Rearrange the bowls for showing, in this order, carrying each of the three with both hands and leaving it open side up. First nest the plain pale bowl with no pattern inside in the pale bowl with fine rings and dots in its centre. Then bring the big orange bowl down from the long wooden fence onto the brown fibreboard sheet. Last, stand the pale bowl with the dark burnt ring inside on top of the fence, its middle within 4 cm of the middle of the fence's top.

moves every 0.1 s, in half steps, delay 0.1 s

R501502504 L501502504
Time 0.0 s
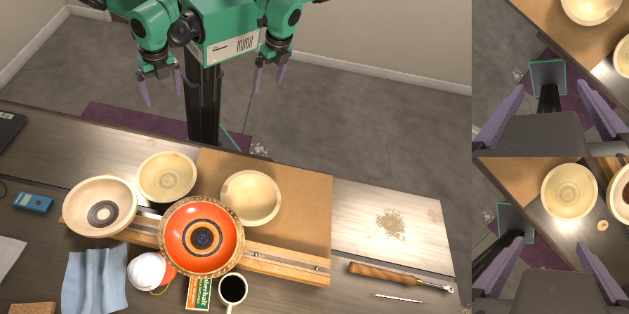C557 R463654395500600500416500445080e415611450 L539654414500600500416500445080e579608476

R501504504 L501504504
R501512504e502508500 L501514504e496508501
R499524504e502522500 L501524504e496522501
R498534502e502532500 L501534504e496532501
R500544502e502536498 L501544504e498536500
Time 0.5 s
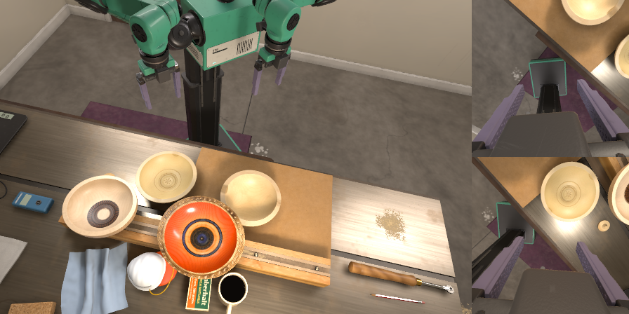C557 R463658395500600500416501445080e415613450 L539657414500600500416500445080e579611476

R501552504e500538498 L503552504e500540500
R501548504e502538500 L503548504e498538500
R501544504e502538500 L501544504e496538501
R499542504e502538498 L501542504e496538499
R499538504e502536498 L501538504e496536499
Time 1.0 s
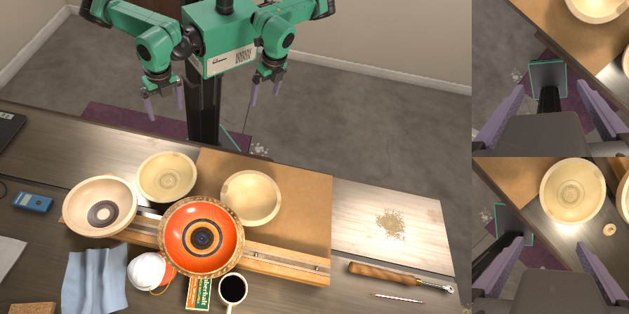C557 R463671395500600500416500445080e414625450 L539670414500600500416500445080e579622476

R501540504e502536498 L501540504e496536501
R501544504e502538498 L501542504e496536501
R500540502e504536499 L500540502e496536499
R500540502e504536499 L500540502e496536499
R499542504e502538500 L501542504e496538501
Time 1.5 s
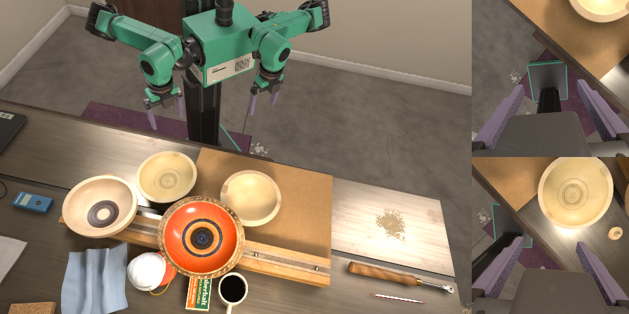C557 R463682395500600500416501445080e414636450 L539681414500600500416500445080e579633476

R499542504e502540500 L501542504e496538501
R501540504e502538498 L501540504e496538501
R501540504e502536498 L501542504e496536501
R500542502e502536500 L501542504e496536501
R500542502e502538500 L501540504e496538501
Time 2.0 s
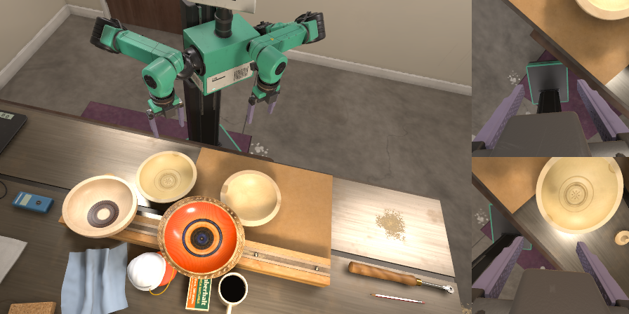C557 R463693395500600500416501445080e414647450 L539692414500600500416500445080e579644476

R501542504e502538500 L501542504e496538501
R499538504e502538500 L500538502e496536499
R499528504e504534499 L500530502e492532500
R500516502e505522497 L501518504e492522502
R500508502
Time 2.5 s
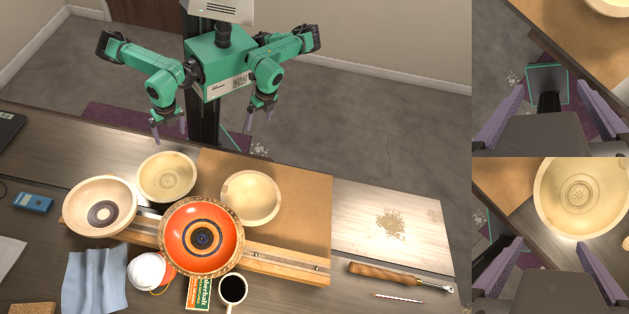C557 R463702395500600500416501445080e415658450 L539702414500600500416500445080e579655476

hold
hold
hold
R513506491501506496487 L506508489495500503488
R528510476502512491468 L513514473489502508471
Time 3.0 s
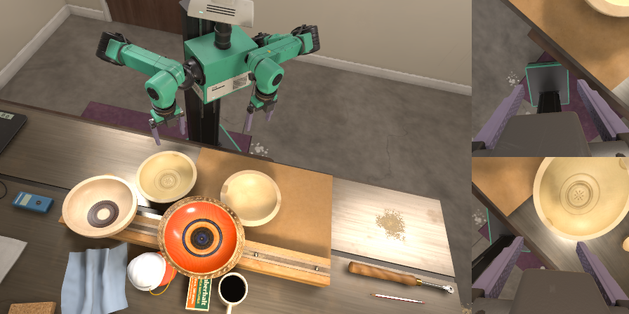C557 R463703395501600500416501446080e415659450 L539702414500600499416499445080e579656476

R547516458504518487500 L523520453484504513500
R559520446503522483468 L531524439481504516470
R563522439502526481500e530490447 L533524430477502519500
R567522436504528479500e535488448 L530524427476504521500
R569520435504528477500e539492448 L532524426474504522500
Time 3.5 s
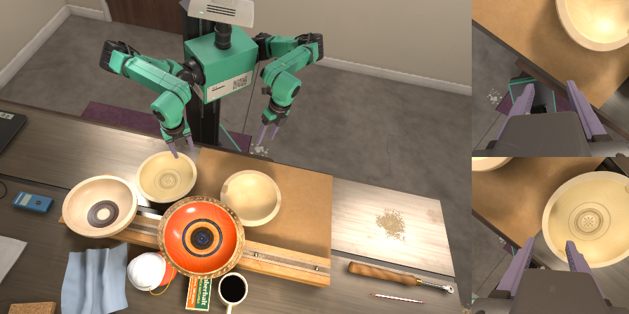C557 R477707380515599504408515464046e420657438 L546707397485597483416478449048e585663475

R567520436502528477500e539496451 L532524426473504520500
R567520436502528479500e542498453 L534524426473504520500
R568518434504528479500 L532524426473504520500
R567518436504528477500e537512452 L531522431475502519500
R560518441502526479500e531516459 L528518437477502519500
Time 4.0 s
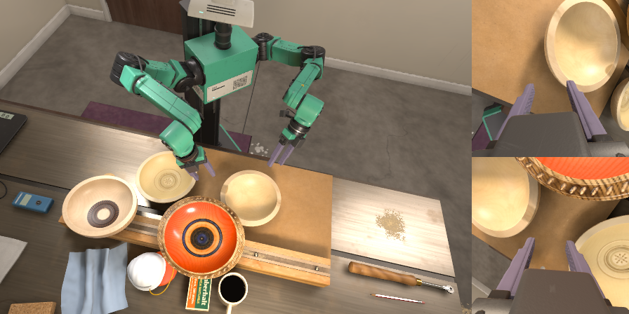C557 R496712362534594503406534490046e432657423 L555713377466586463421452461048e589674472

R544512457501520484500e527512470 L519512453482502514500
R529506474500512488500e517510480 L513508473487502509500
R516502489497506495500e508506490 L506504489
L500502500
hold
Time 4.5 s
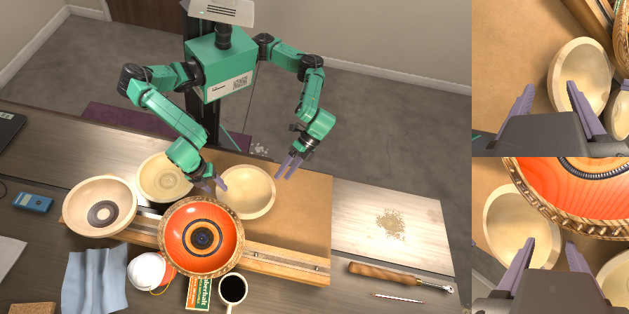C557 R505715353543590499410543503046e437660416 L559716367458578454426441468048e589681469

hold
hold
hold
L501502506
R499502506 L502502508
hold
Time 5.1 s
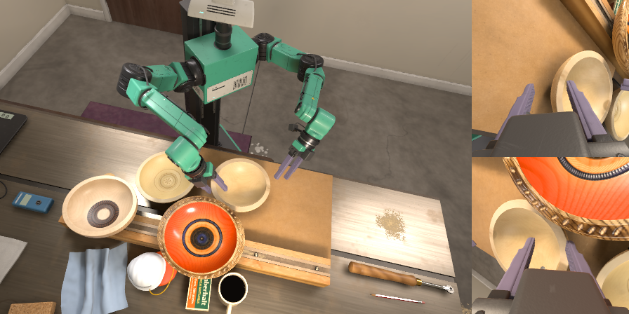C557 R505715353543590498410543502046e437660416 L559716367458578454425441468048e589681469

hold
R501502504 L499502504
hold
R496498509 L496502509
R485494517500498500500 L490500520498504500500
R473494528502496500500 L482500532498508500500
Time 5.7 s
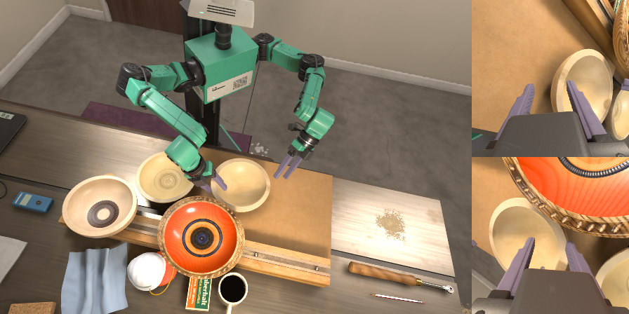C557 R504714354543590498410544502046e436660417 L558716368458578454425441468048e589681469

R467500541502492500500 L474500542500510500500e516488521
R469504541500490500500 L474500542500508500500
R478508535500490500500 L478500533500506502500
R488508523 L488502521500506502500
hold
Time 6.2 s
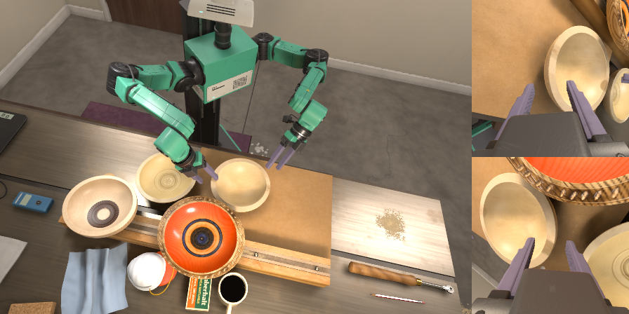C557 R497714362544590502411545496046e427665421 L552716377454578457424441474048e595680475

hold
R501502504
hold
hold
R507518505500498500500 L491516496
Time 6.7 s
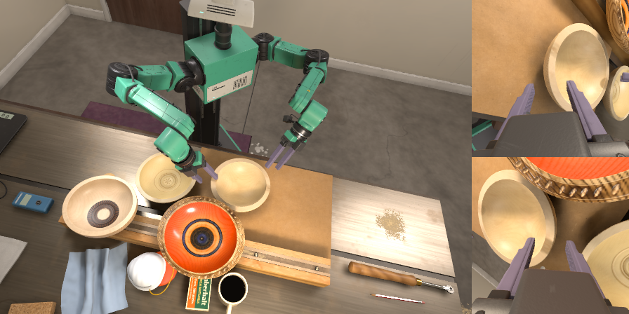C557 R497715363544590502410544496046e426665422 L552716377454578457424441475048e595680475

R515534505 L483530487500500498500
R521546502 L480540482
R523550504 L478544480
R519538504 L481536485
R511524506498500500500 L488522492500498500500
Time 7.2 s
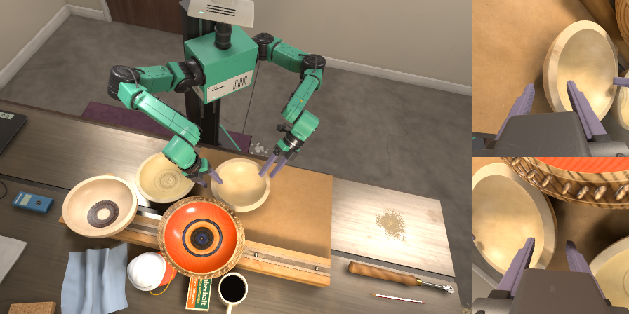C557 R501725363544590503410544495046e428666419 L547725372454578458423441475048e592684471

R505512505 L494510499
hold
hold
R501500504500500500460 L501502504500500500460
R501500504500500500460 L501502504500500500460
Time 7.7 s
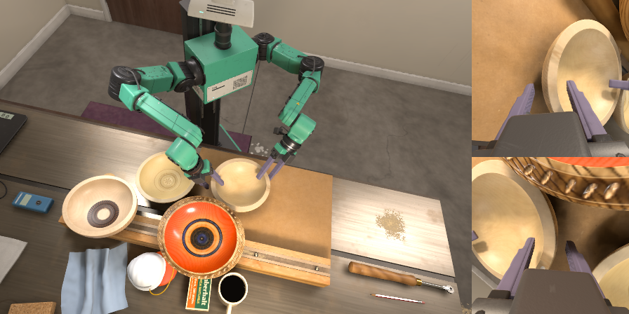C557 R502727363544590503410544495046e428666418 L546727371455578458423441474048e591685470

R500500502500500500460 L500500502500500500460
R500502502500500500471
R499502504
hold
hold
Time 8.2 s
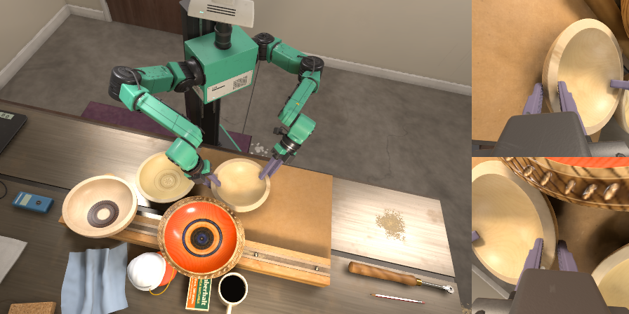C557 R503727363544590503410544496021e428666418 L546727371455579458423442474022e590685469

hold
R496488509 L498486509
R491474516 L491472516
R480466524e484494522 L482464524e504472511
R473466530e478498525 L475462527
R469470529e476506523 L471466526
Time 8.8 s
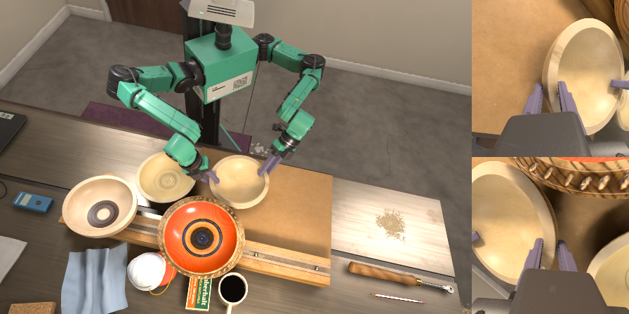C557 R500723365543590502410544496021e426666421 L544723374456579458422443474022e591681471

R468478525e477510519 L470472522
R467484521e479510518 L469476518
R465484521e480508520 L467478517
R463486520 L465480517
R461486520 L463480518
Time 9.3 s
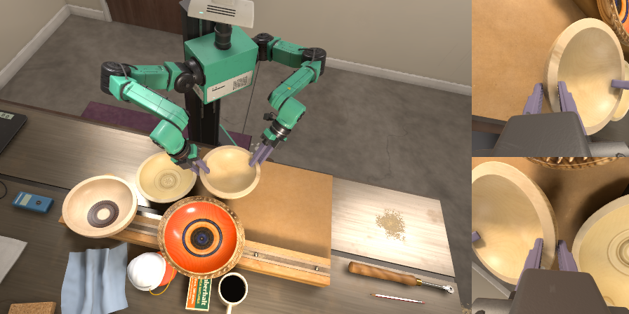C557 R491716370544590502410544496021e418669428 L535716379456579458422443474022e591676473

R457486519 L458480516
R451486518 L452480516
R440486516 L442480514
R429486514 L431482512
R423490511 L424484509
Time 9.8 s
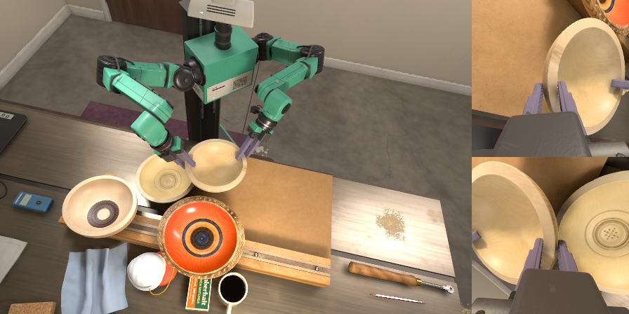C557 R478712374544590503410544496021e413669436 L522712382456579458422443474022e587672471

R420492508 L422488505e457480480
R421496503 L423492501e453482479
R420502499 L422496497e450490475
R422508495 L423502493e446494474
R423514493 L425508490e444500476
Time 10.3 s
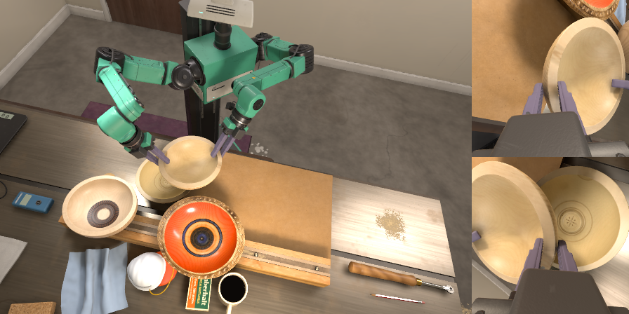C557 R456710374544590503410544496021e411669444 L500710383456580459422443474022e575668464

R431522493 L433516491497500505500e447506478
R442526493 L443522491e456510482
R458528494 L460524492e467510486
R475528497 L476524494
R488526500 L489520498
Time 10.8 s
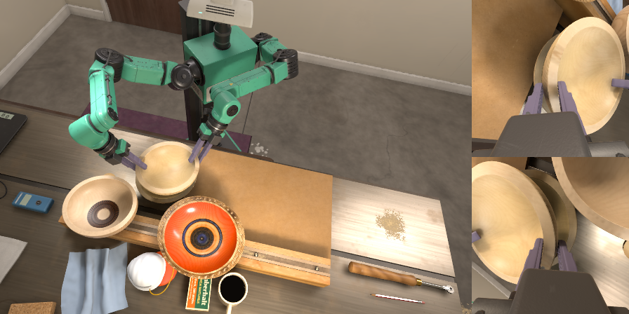C557 R439716371544590503410544496021e410671444 L482716379456579458422443474022e561670458

R495520503 L496516501
R497516505 L500512502
R499514504 L500508502
L502502502
hold
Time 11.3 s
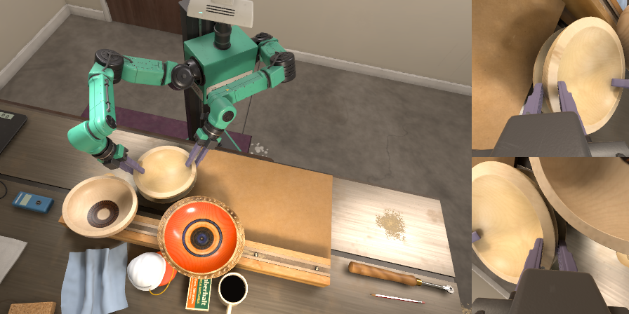C557 R437721370544590503410544496021e409672443 L480722379456579458422443474022e559672457

hold
R499500504498498500510 L504498501498500502510
R499498504498498500516 L505496503498500502516
hold
hold
hold
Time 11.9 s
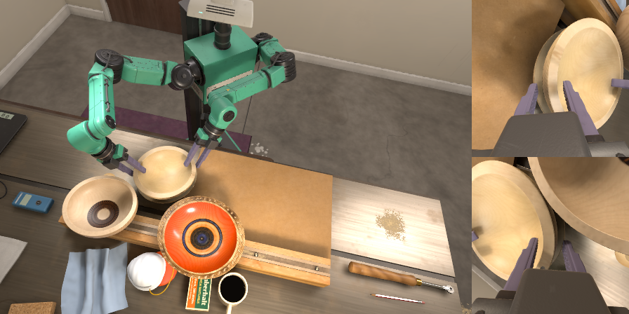C557 R436721370544590503410544495037e409672443 L480721379455579458422442475038e560672457

R500498502 L503500504
R495488503 L510486510
R488474502 L520470518500498502503
R482458503 L529456523498498502500
R484450501500500498509 L538454517495496505515
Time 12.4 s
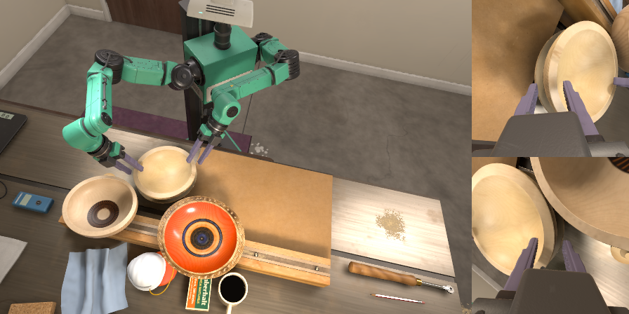C557 R434717370544590503410544495037e409672443 L483716381454578457423441474038e563671459

R511452486497506495500 L538472488490488510500e531482520
R543458469492510491512e508498480 L538494456485480517503e521492512
R559468456489512488500e509500474 L537504442483476520500
R565476446489512486500e510508467 L539504441482476520500
R563482439489512486500 L540502443482476520500
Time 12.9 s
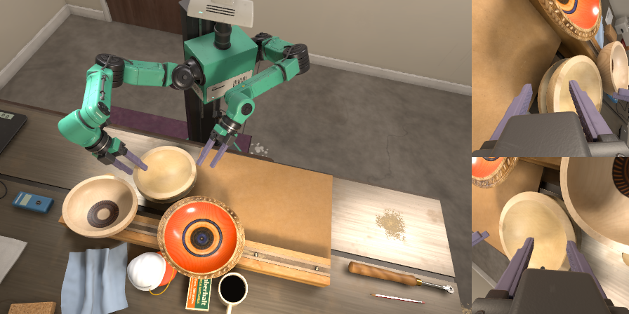C557 R442705362550586494413550498049e411672439 L494711372453566441436429471056e571668463

R558486432489514486500 L540504445482478520500
R551494427489514486500 L538504446482478520500
R544502422489512484500e526514448 L538504446482476520500
R535510420489514484500e532490457 L540502443480476522500
R529516421489514486500 L542502445480476522500
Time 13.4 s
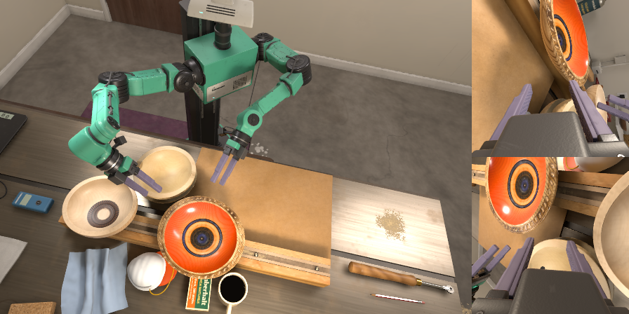C557 R456703341560578482421561503049e416678426 L505712356458546422457414472056e577678461

R522520426487512488500 L541502449482478520500
R515522434490510490500 L537500452481480518500
R508518449492508491500 L530500464484484513500
R506514468493506493500 L520502476490488510500e481548496
R504506487 L510502490495492505500
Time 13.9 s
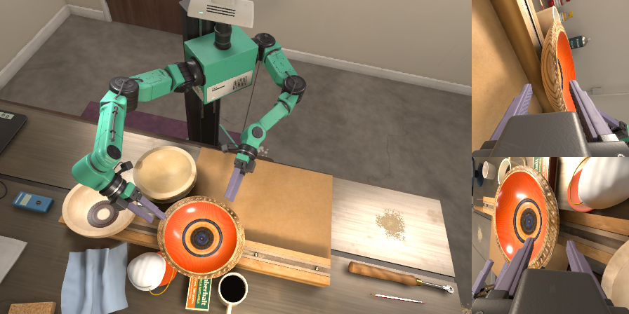C557 R461708323565570471428569506049e427674416 L514712343466528410476405479056e576700459

hold
R501500504
hold
hold
hold
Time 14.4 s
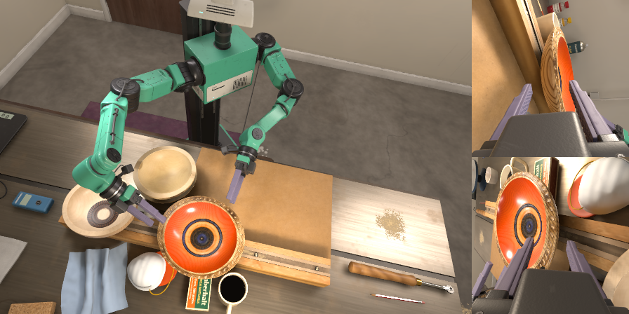C557 R461708322565569469429570506049e428675414 L515712342468526409478405480056e574705458

L501500504
R502500508
R502500510
hold
hold
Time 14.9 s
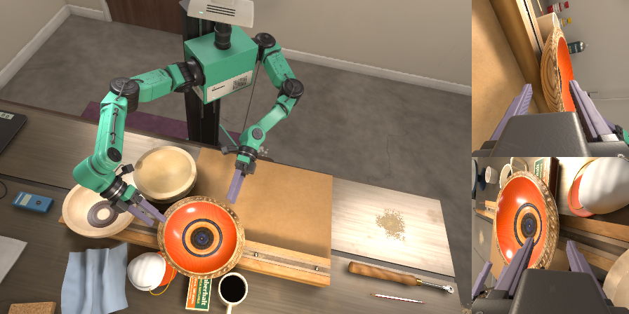C557 R461708322565569469428570506049e427675415 L515712342468526409478405480056e575705458

hold
R512514500 L493506487
R524526495 L486510470498502500500
R531536490500502500500 L484514458
R533540489e512508487 L483516454498502502500
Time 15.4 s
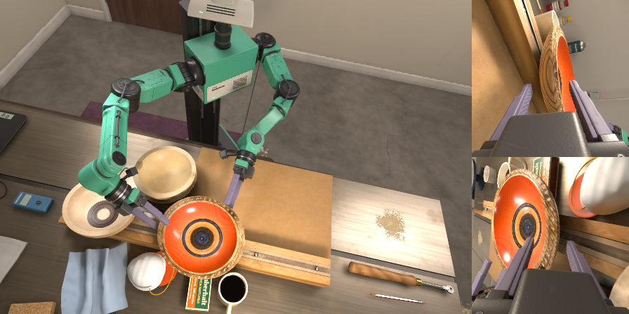C557 R465712321565569469428570506049e428675414 L513713337468526409478404481056e570705457

R527530493e512508487 L485512464
R518518497 L490506480
R511508502 L497500495
hold
hold
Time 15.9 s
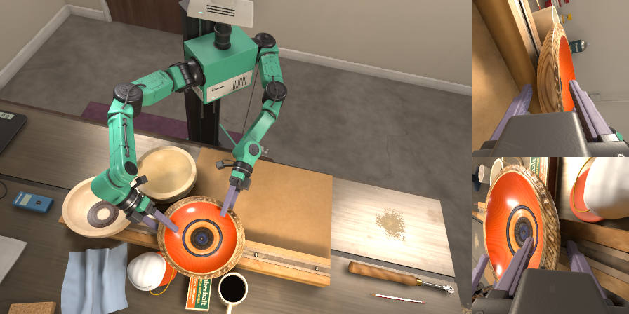C557 R470718318565569469428570506049e430677412 L510715329467525409478404481056e558705453

R499500504500500500460 L499502504500500500467
R499500504500500500460 L499502504
R501500506498500500460
R501500506498500500476
hold
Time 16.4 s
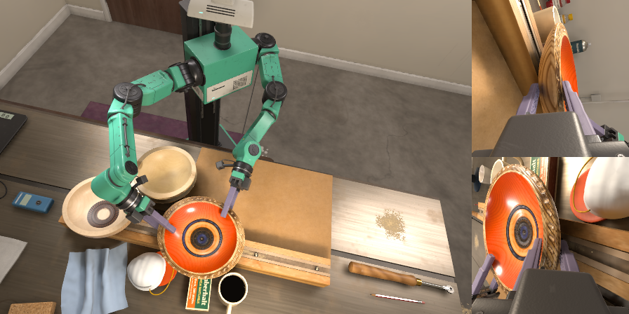C557 R470718318565569468428570506024e429677412 L510716329467526409478404481034e558704453

hold
hold
hold
R508488509 L504484507
R514474511500498500500 L508470511496498501500
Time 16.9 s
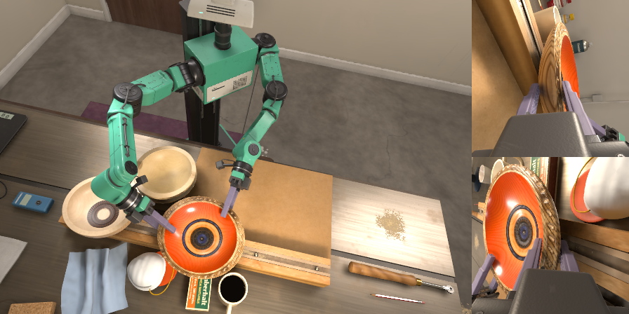C557 R470718318565569468428570506024e429677412 L510716330467527410477405480034e558704453

R528468517 L522466518
R540472525500496502500 L534470526495498503500
R549480529 L543476530
R553488530500496500500 L547482530496498503500e553486518
R556496534500494498500 L549488533
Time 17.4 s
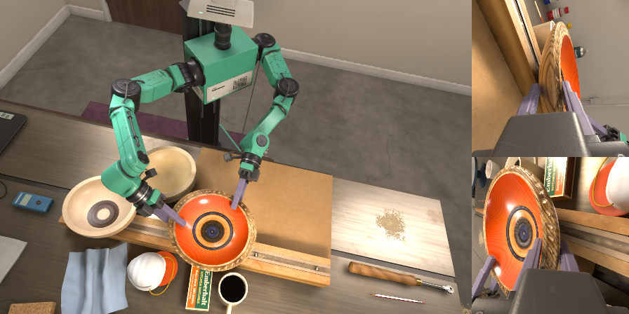C557 R479711322565570470428569505024e429674414 L519710335470527409478405479033e569701456

R560500537500492500500 L554492534495498503500
R567502540498492500500 L560496537495496503500
R574506543498492500500 L565500540495496503500
R576510542500492500500 L567504542496496503500e553506541
R576512542500492500500 L567506542496496503500e549504541
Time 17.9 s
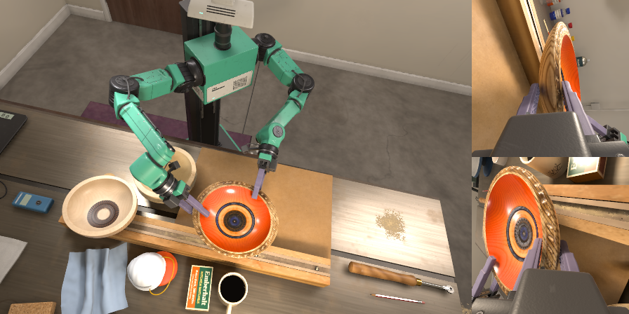C557 R497712330566570472428569502024e427673416 L536711345473527408479405478033e585702465

R574516543500492500500 L567510542e545508542
R574518543500492500500 L567512540495496503500e542510547
R573520541500492500500e531474492 L567512540
R573522541500492500500e537474489 L567514540496496501500
R573524541500492500500e538480486 L565516540496494501500
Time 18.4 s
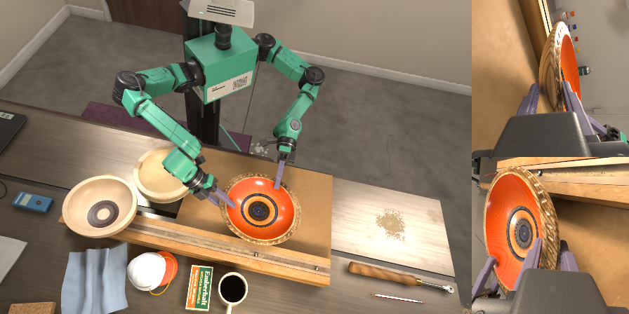C557 R517717339567570475428569500024e432667415 L556715356477527407479405477033e599704478

R573526541500490500500e540482486 L565520540495494503500
R571528539e544484485 L562522537495496503500
R566530536498492500500e538494484 L558524535
R555528530e529504484 L547522530494496501500
R542526524500494500500e526504485 L535520522
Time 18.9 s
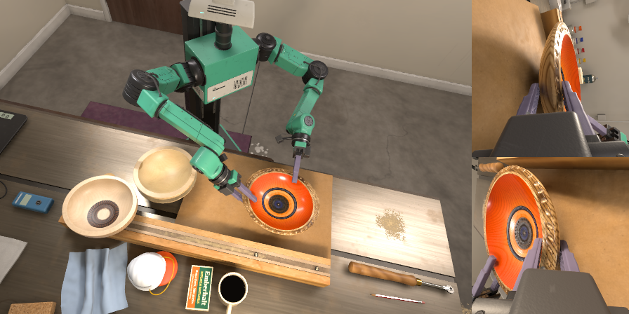C557 R536724348568570478428569496024e442663412 L574723366481527406481405476033e606708492

R528524519500494500500 L522516516496498501500
R522520516 L514514511
R514518511 L508510509
R510516510 L503508505
R505512507498496500500 L500506502
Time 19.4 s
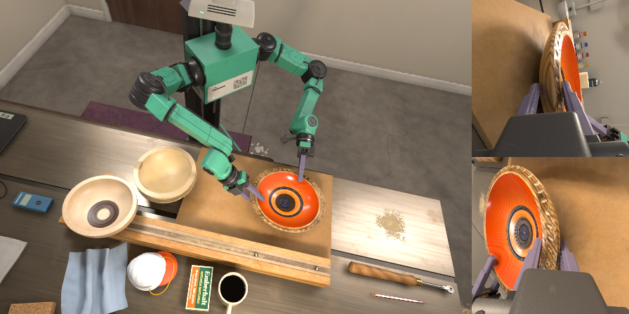C557 R542730351569570479428570495024e447663409 L580728369483528405481405476033e606712498

R505512505 L498506502495500503500
R503508505
L496500501496500503500
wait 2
R501504506500498502510 L496500503496500503510
R499504506500498502516 L497500505496500503516
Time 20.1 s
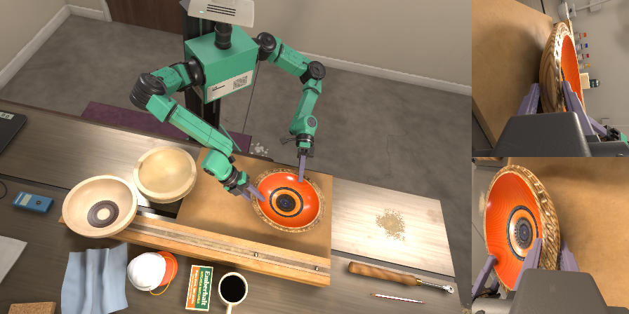C557 R542731351569569479429570494024e448664409 L580729370484527405480405476033e606714499

hold
R499502504
L501502504
R496498501
R485486505 L503500514
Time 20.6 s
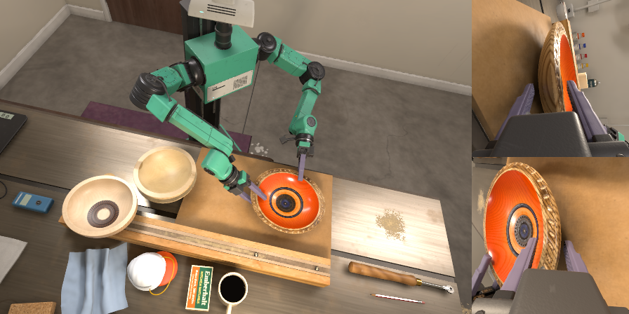C557 R542731352569570480428569494040e448664409 L580729370483525405481404478049e606715499

R471472510 L503496528
R458460516 L506490542
R448452516 L508488549
R435456513500502502500 L505488554
R420462508499506506503 L498488551500502502510
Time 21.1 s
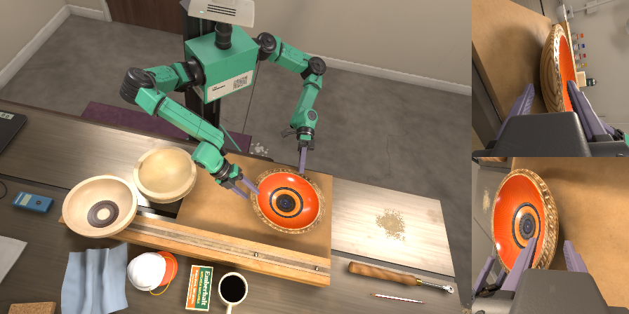C557 R533723354569569480428570493040e438663414 L581727378484525405482404478049e608713507

R407466504498508509500e446500547 L470488534500504502500
R400470501498510511505e449500551 L438488518498506502509
R396474500498512511500e453502552 L424488507498506502500
R394476500498514511500e459498553 L422488499499506504504
R394476502498512513500e468494555 L422490495499506504500
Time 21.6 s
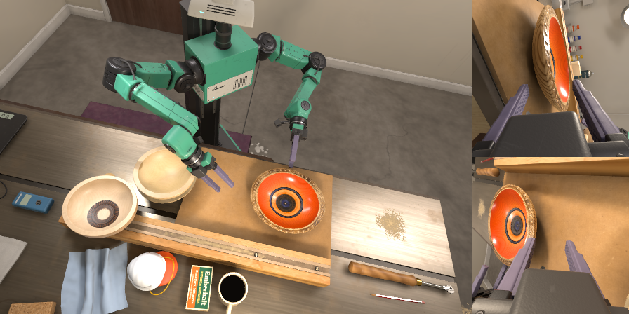C557 R508713354563573473424565498045e422664427 L571723386480524405483404479066e608713512

R395476504498512513500e476488556 L421492493499508504500
R393476505498512511500e481488557 L422492489499508504500e486514452
R391476505498512511500e486488554 L424492485498506502500e481516447
R391480507498512513500 L423494481498506502500e474522442
R391482507498512513500 L426496476499506504500e470522441
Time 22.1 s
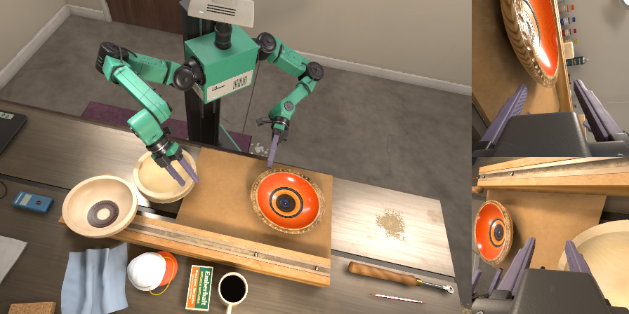C557 R480706355553577464419558505045e414663443 L549720382473523406485403481070e605718500

R391482505498512511500 L429496471499506504500e468514439
R391482505498512511500e490506533 L431496469499508504500
R391486505498512513500e487514525 L430494467499508504500
R391490505498514511500 L432494465499506504500
R391492503498514511500 L434494464499506504500
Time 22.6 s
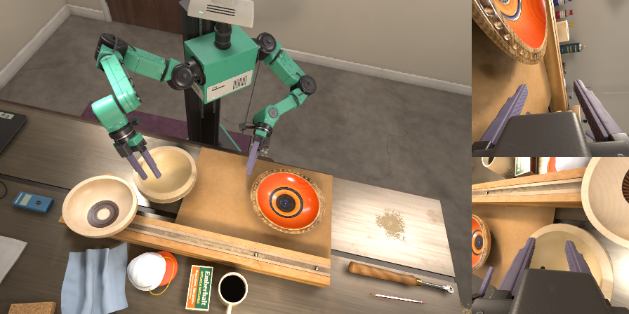C557 R450701355541580457415551513045e411664453 L529718373466521408487402482070e595723484

R391494503498514513500 L435494462499506504500
R390500501496514513500 L437492459499506504500
R390504499496514513500 L439490459499506504500e453480448
R389508497496514513500 L439488459498506502500
R393514495496514513500 L441488459498506502500
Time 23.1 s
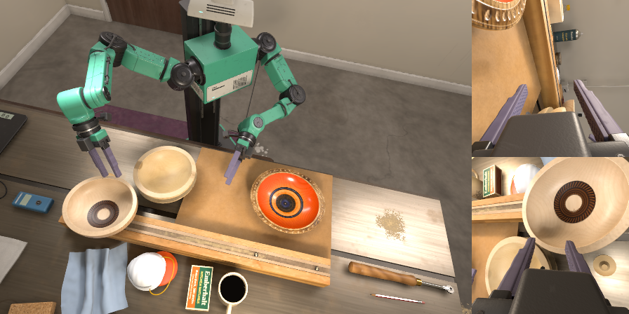C557 R420700355528582451412543522045e410666457 L510716362460519411490402483070e581723469

R396518492496514511500e501500484 L446490464499506504500
R405518492496514511500 L455490470499506504500
R428514496498512511500 L469492478498504502500
R453510497499508506500 L481496485498502502500
R476504501499504504500 L493498495
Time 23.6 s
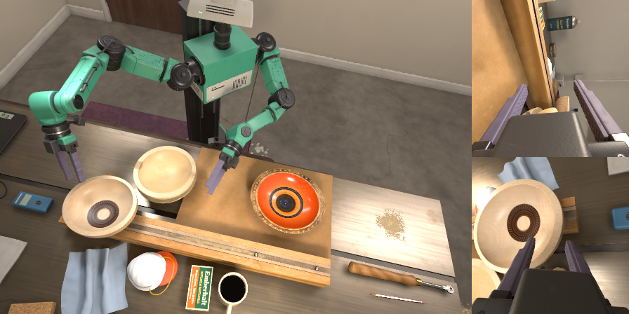C557 R394704352514583446412535532045e409668455 L496713351455518413492402484070e568720461

hold
R501500504
hold
L500500502
hold
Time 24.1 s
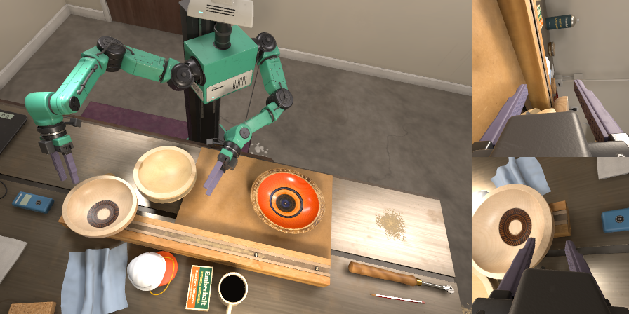C557 R391705352512583446412534533045e409668454 L495713350454517413492401485070e567720460

R500502502 L500500500
R502502500
hold
hold
hold
R503514495
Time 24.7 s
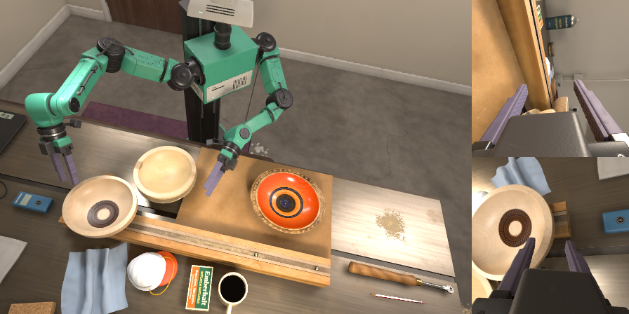C557 R391705351512583446412534533045e409668453 L495713350454517413492401485070e567720460

R505530485498498500500
R508542478498496500500
R508544476500496500500
R506536480
R504524489
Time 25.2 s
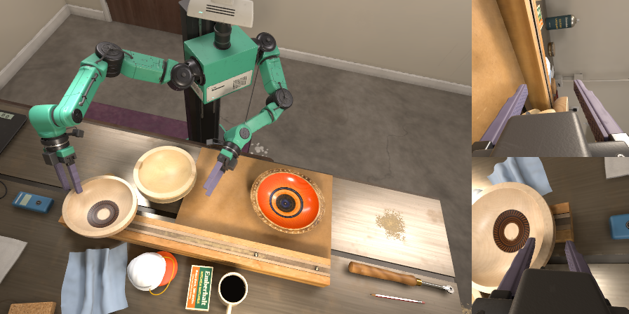C557 R392713346513583446411534531045e408671449 L495713350454517413492401485070e567720460

R504510497
hold
hold
R501502504498500500460
R501502504500500500460
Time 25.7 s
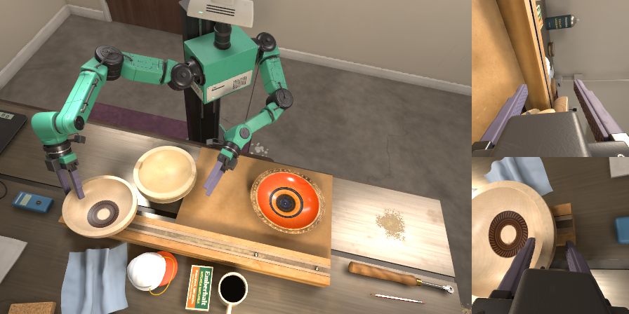C557 R393716344513583446411534531045e408672448 L495713350454517413492401485070e567720460

R501500504500500500460
R501500504500500500469
hold
hold
hold
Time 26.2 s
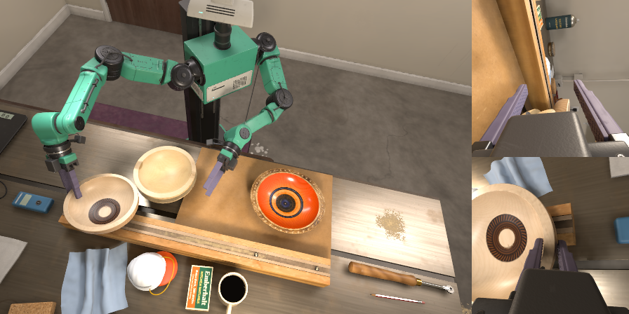C557 R393716344513583446411534531021e408672448 L495713350454517413492401485070e567720460

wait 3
R501498506
hold
hold
R511498496498498498500
R521500484498496498500
R535500471500494498500
R546502462500492498500
R555502457498490498500
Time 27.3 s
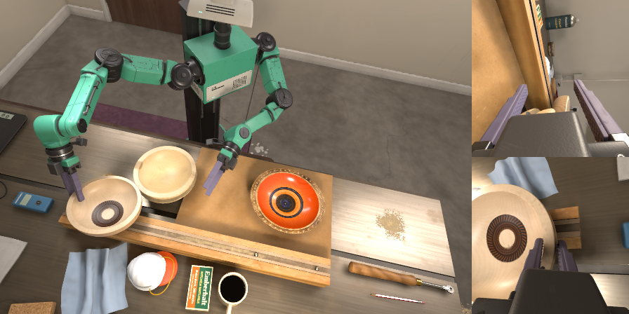C557 R397716340514583447410533528021e409673444 L495713350454517413492401485070e567720460

R557502456498490498500
R561504457498488498500e513514455
R563502459498488498500e516516456
R566502464498488500500e514524458
R567500468496488501500e512532459
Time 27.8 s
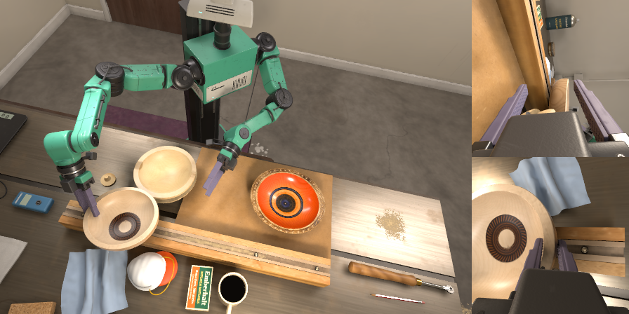C557 R412716328519584449408534520021e412677432 L495713350454517413492401485070e567720460

R564500473496490499500
R557500479498492498500
R548502486498492498500e513524473
R542502494497494496500
R544500495498494498500
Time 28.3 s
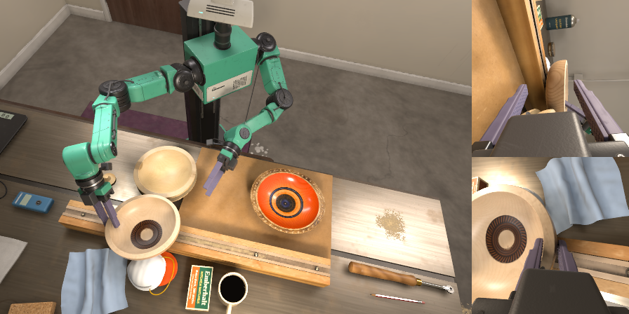C557 R427716320524584451406533511021e416686423 L495713350454517413492401485070e567720460

R552500496498492498500
R562500496498490498500
R566500495498490498500
R559500499498490498500
R549500501498492498500
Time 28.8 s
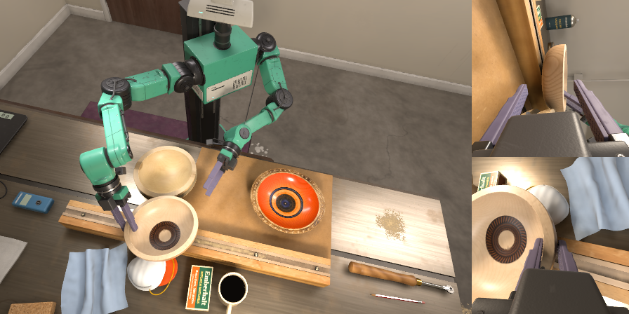C557 R442716318528583452406534504021e419680421 L495713350454517413492401485070e567720460

R537500503498494500500
R527500503
R521500504500498498500
R515500503500498498500
R509500502498498498500
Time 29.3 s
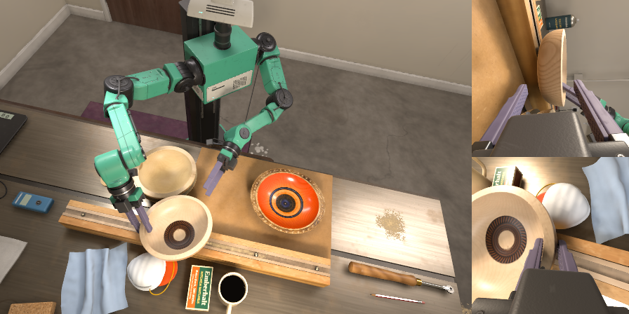C557 R452716317530583454406534499021e422677419 L495713350454517413492401485070e567720460

hold
hold
L490504490
L480508473
L475510464
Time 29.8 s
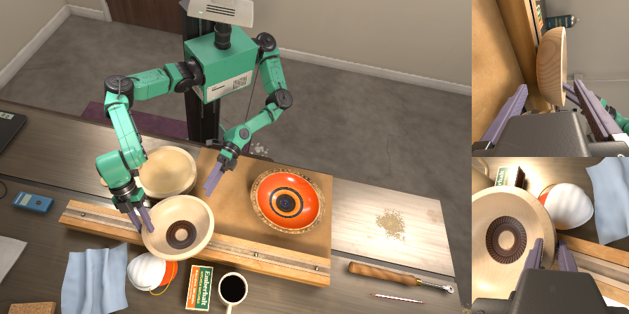C557 R453716317531583453406534498021e422676419 L494713349454517413492401485070e565720459

L474510462e449470479
L480508471
L488504482
L496502493
hold
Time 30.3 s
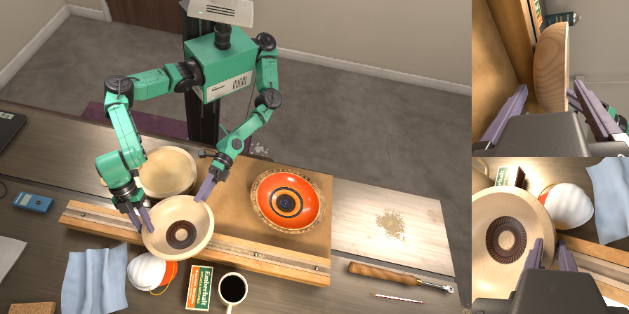C557 R453716317531583454406534498021e422676419 L488715340454517413492401485070e553716456

hold
L501500504500500498466
hold
hold
hold
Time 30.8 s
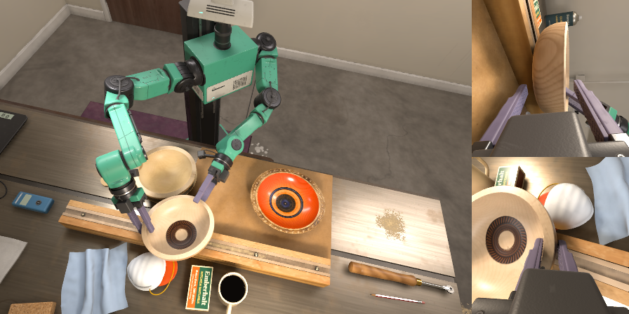C557 R453716317531583453406534498021e422676419 L488715339454517413491402485068e553715455

hold
hold
hold
hold
hold
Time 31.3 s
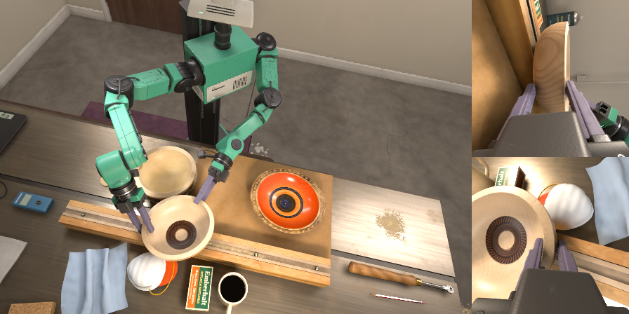C557 R453716317531583453406534498021e422677419 L488715339454518413491402484046e553714455

hold
L501500504
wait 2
R504486507 L501484506
R506470511 L501468506
R513454512 L506452509
R519446513500500498500 L512446510e521456492
R528448509 L524446506e525452493
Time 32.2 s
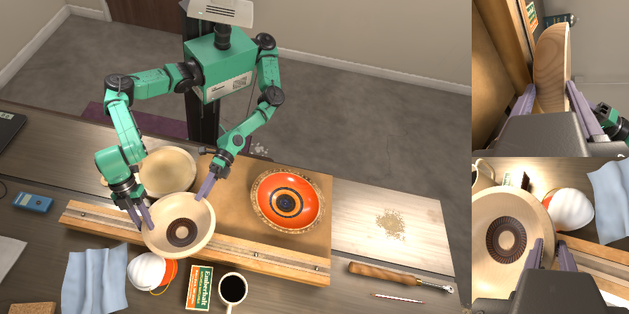C557 R454709318531583453406534498021e423674419 L490709340455519413491402483046e556711454

R539458502 L533456500e524460497
R548480495 L541478492496500503500e520472500
R549504490 L544500487e512490500
R540526488 L536522485
R530540488 L523534483
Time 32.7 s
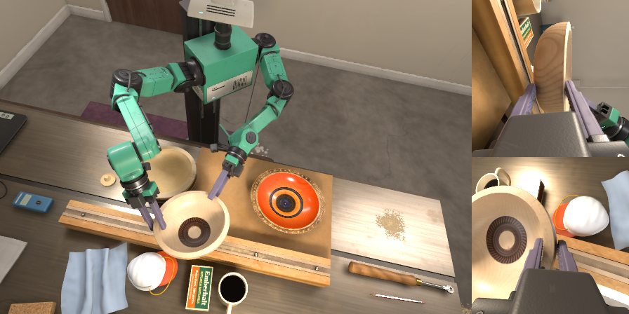C557 R464704315530583453406534499021e430667417 L500703337454518413491402484041e563703454

R521544492 L510540488
R511538496 L500536492
R508530498 L497530496
R507522503 L496522499
R507516503 L496516499
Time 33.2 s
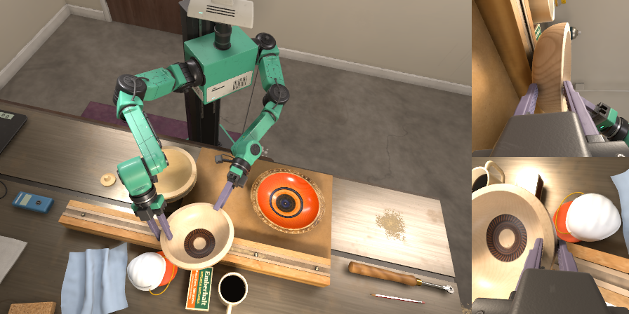C557 R467714311530583453406534499021e433669413 L504713333455518413491402484038e560709455

R505512505 L494512501
hold
hold
hold
R504504507502498500510 L495506505500502500508
R504502507502498500516 L497506507500502500516
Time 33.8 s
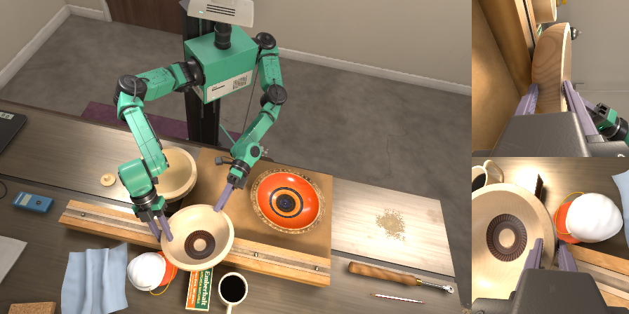C557 R467715311530582452406534499021e433670413 L504715333455517412492402485038e558710455

L497504507
hold
hold
R498498509 L502502508
R494486513 L508500521
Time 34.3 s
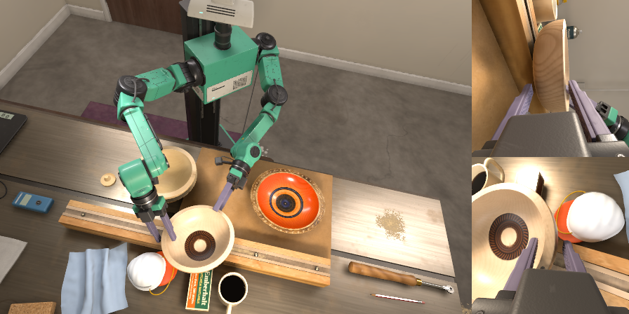C557 R468716311531583453406534498037e433670413 L503715333454518413492402485054e559710455

R490472520 L516494538
R483454530 L523486555
R480440533 L523478567e572498525
R477436529 L512468571e563488522
R476438523 L503462567e551482519
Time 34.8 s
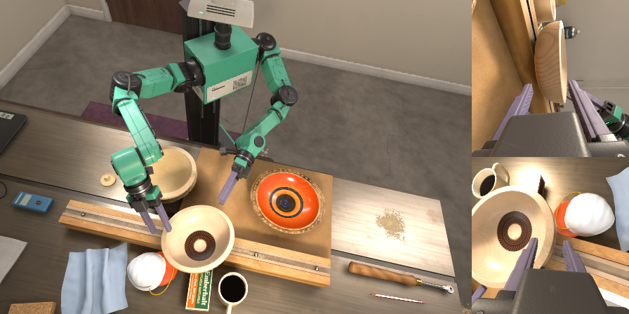C557 R464706316531583453406534498037e429669417 L508712344455517413492402485054e572714460

R481450516 L498468551e535482513
R488466511 L497478535e522482506
R495484507 L500490518e510484500
R499496504 Le504486497
hold
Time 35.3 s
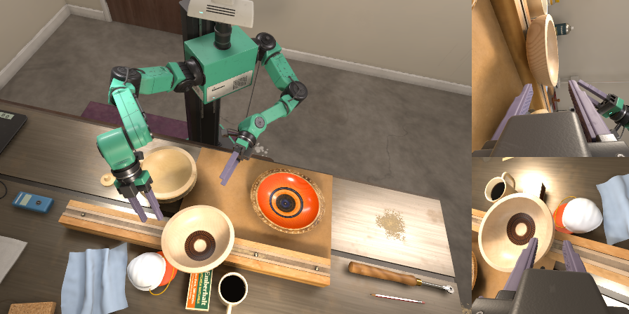C557 R460694319531583453406534498037e429666418 L508705356455518413492402485054e581713464

hold
L499500504
hold
hold
R499504506
hold
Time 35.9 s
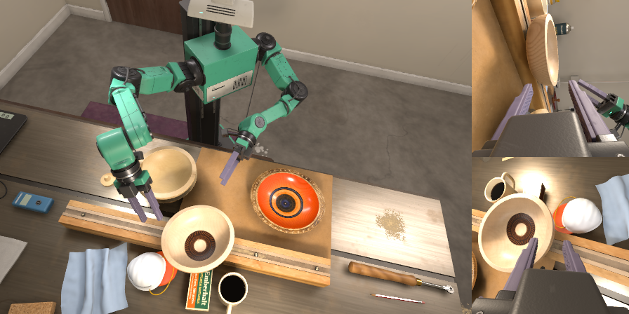C557 R460694319531583453406534498037e429666418 L508705356454518413492402485054e581712464

hold
hold
hold
hold
hold
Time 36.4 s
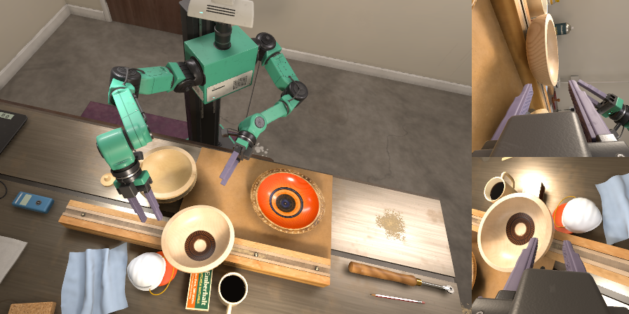C557 R460694319531583453406534498037e429666418 L508705356454518413492402485054e581712464

hold
hold
hold
hold
hold
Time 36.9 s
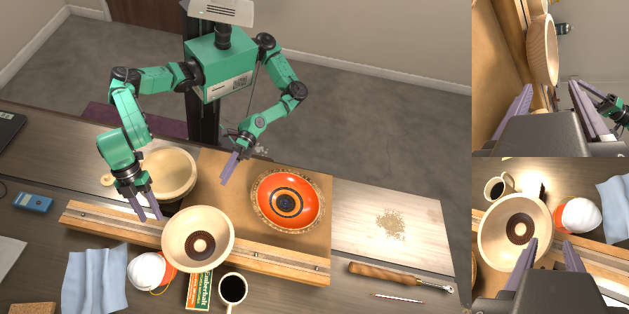C557 R460694319531583453406534498037e429666418 L508705356454518413492402485054e581712464

done
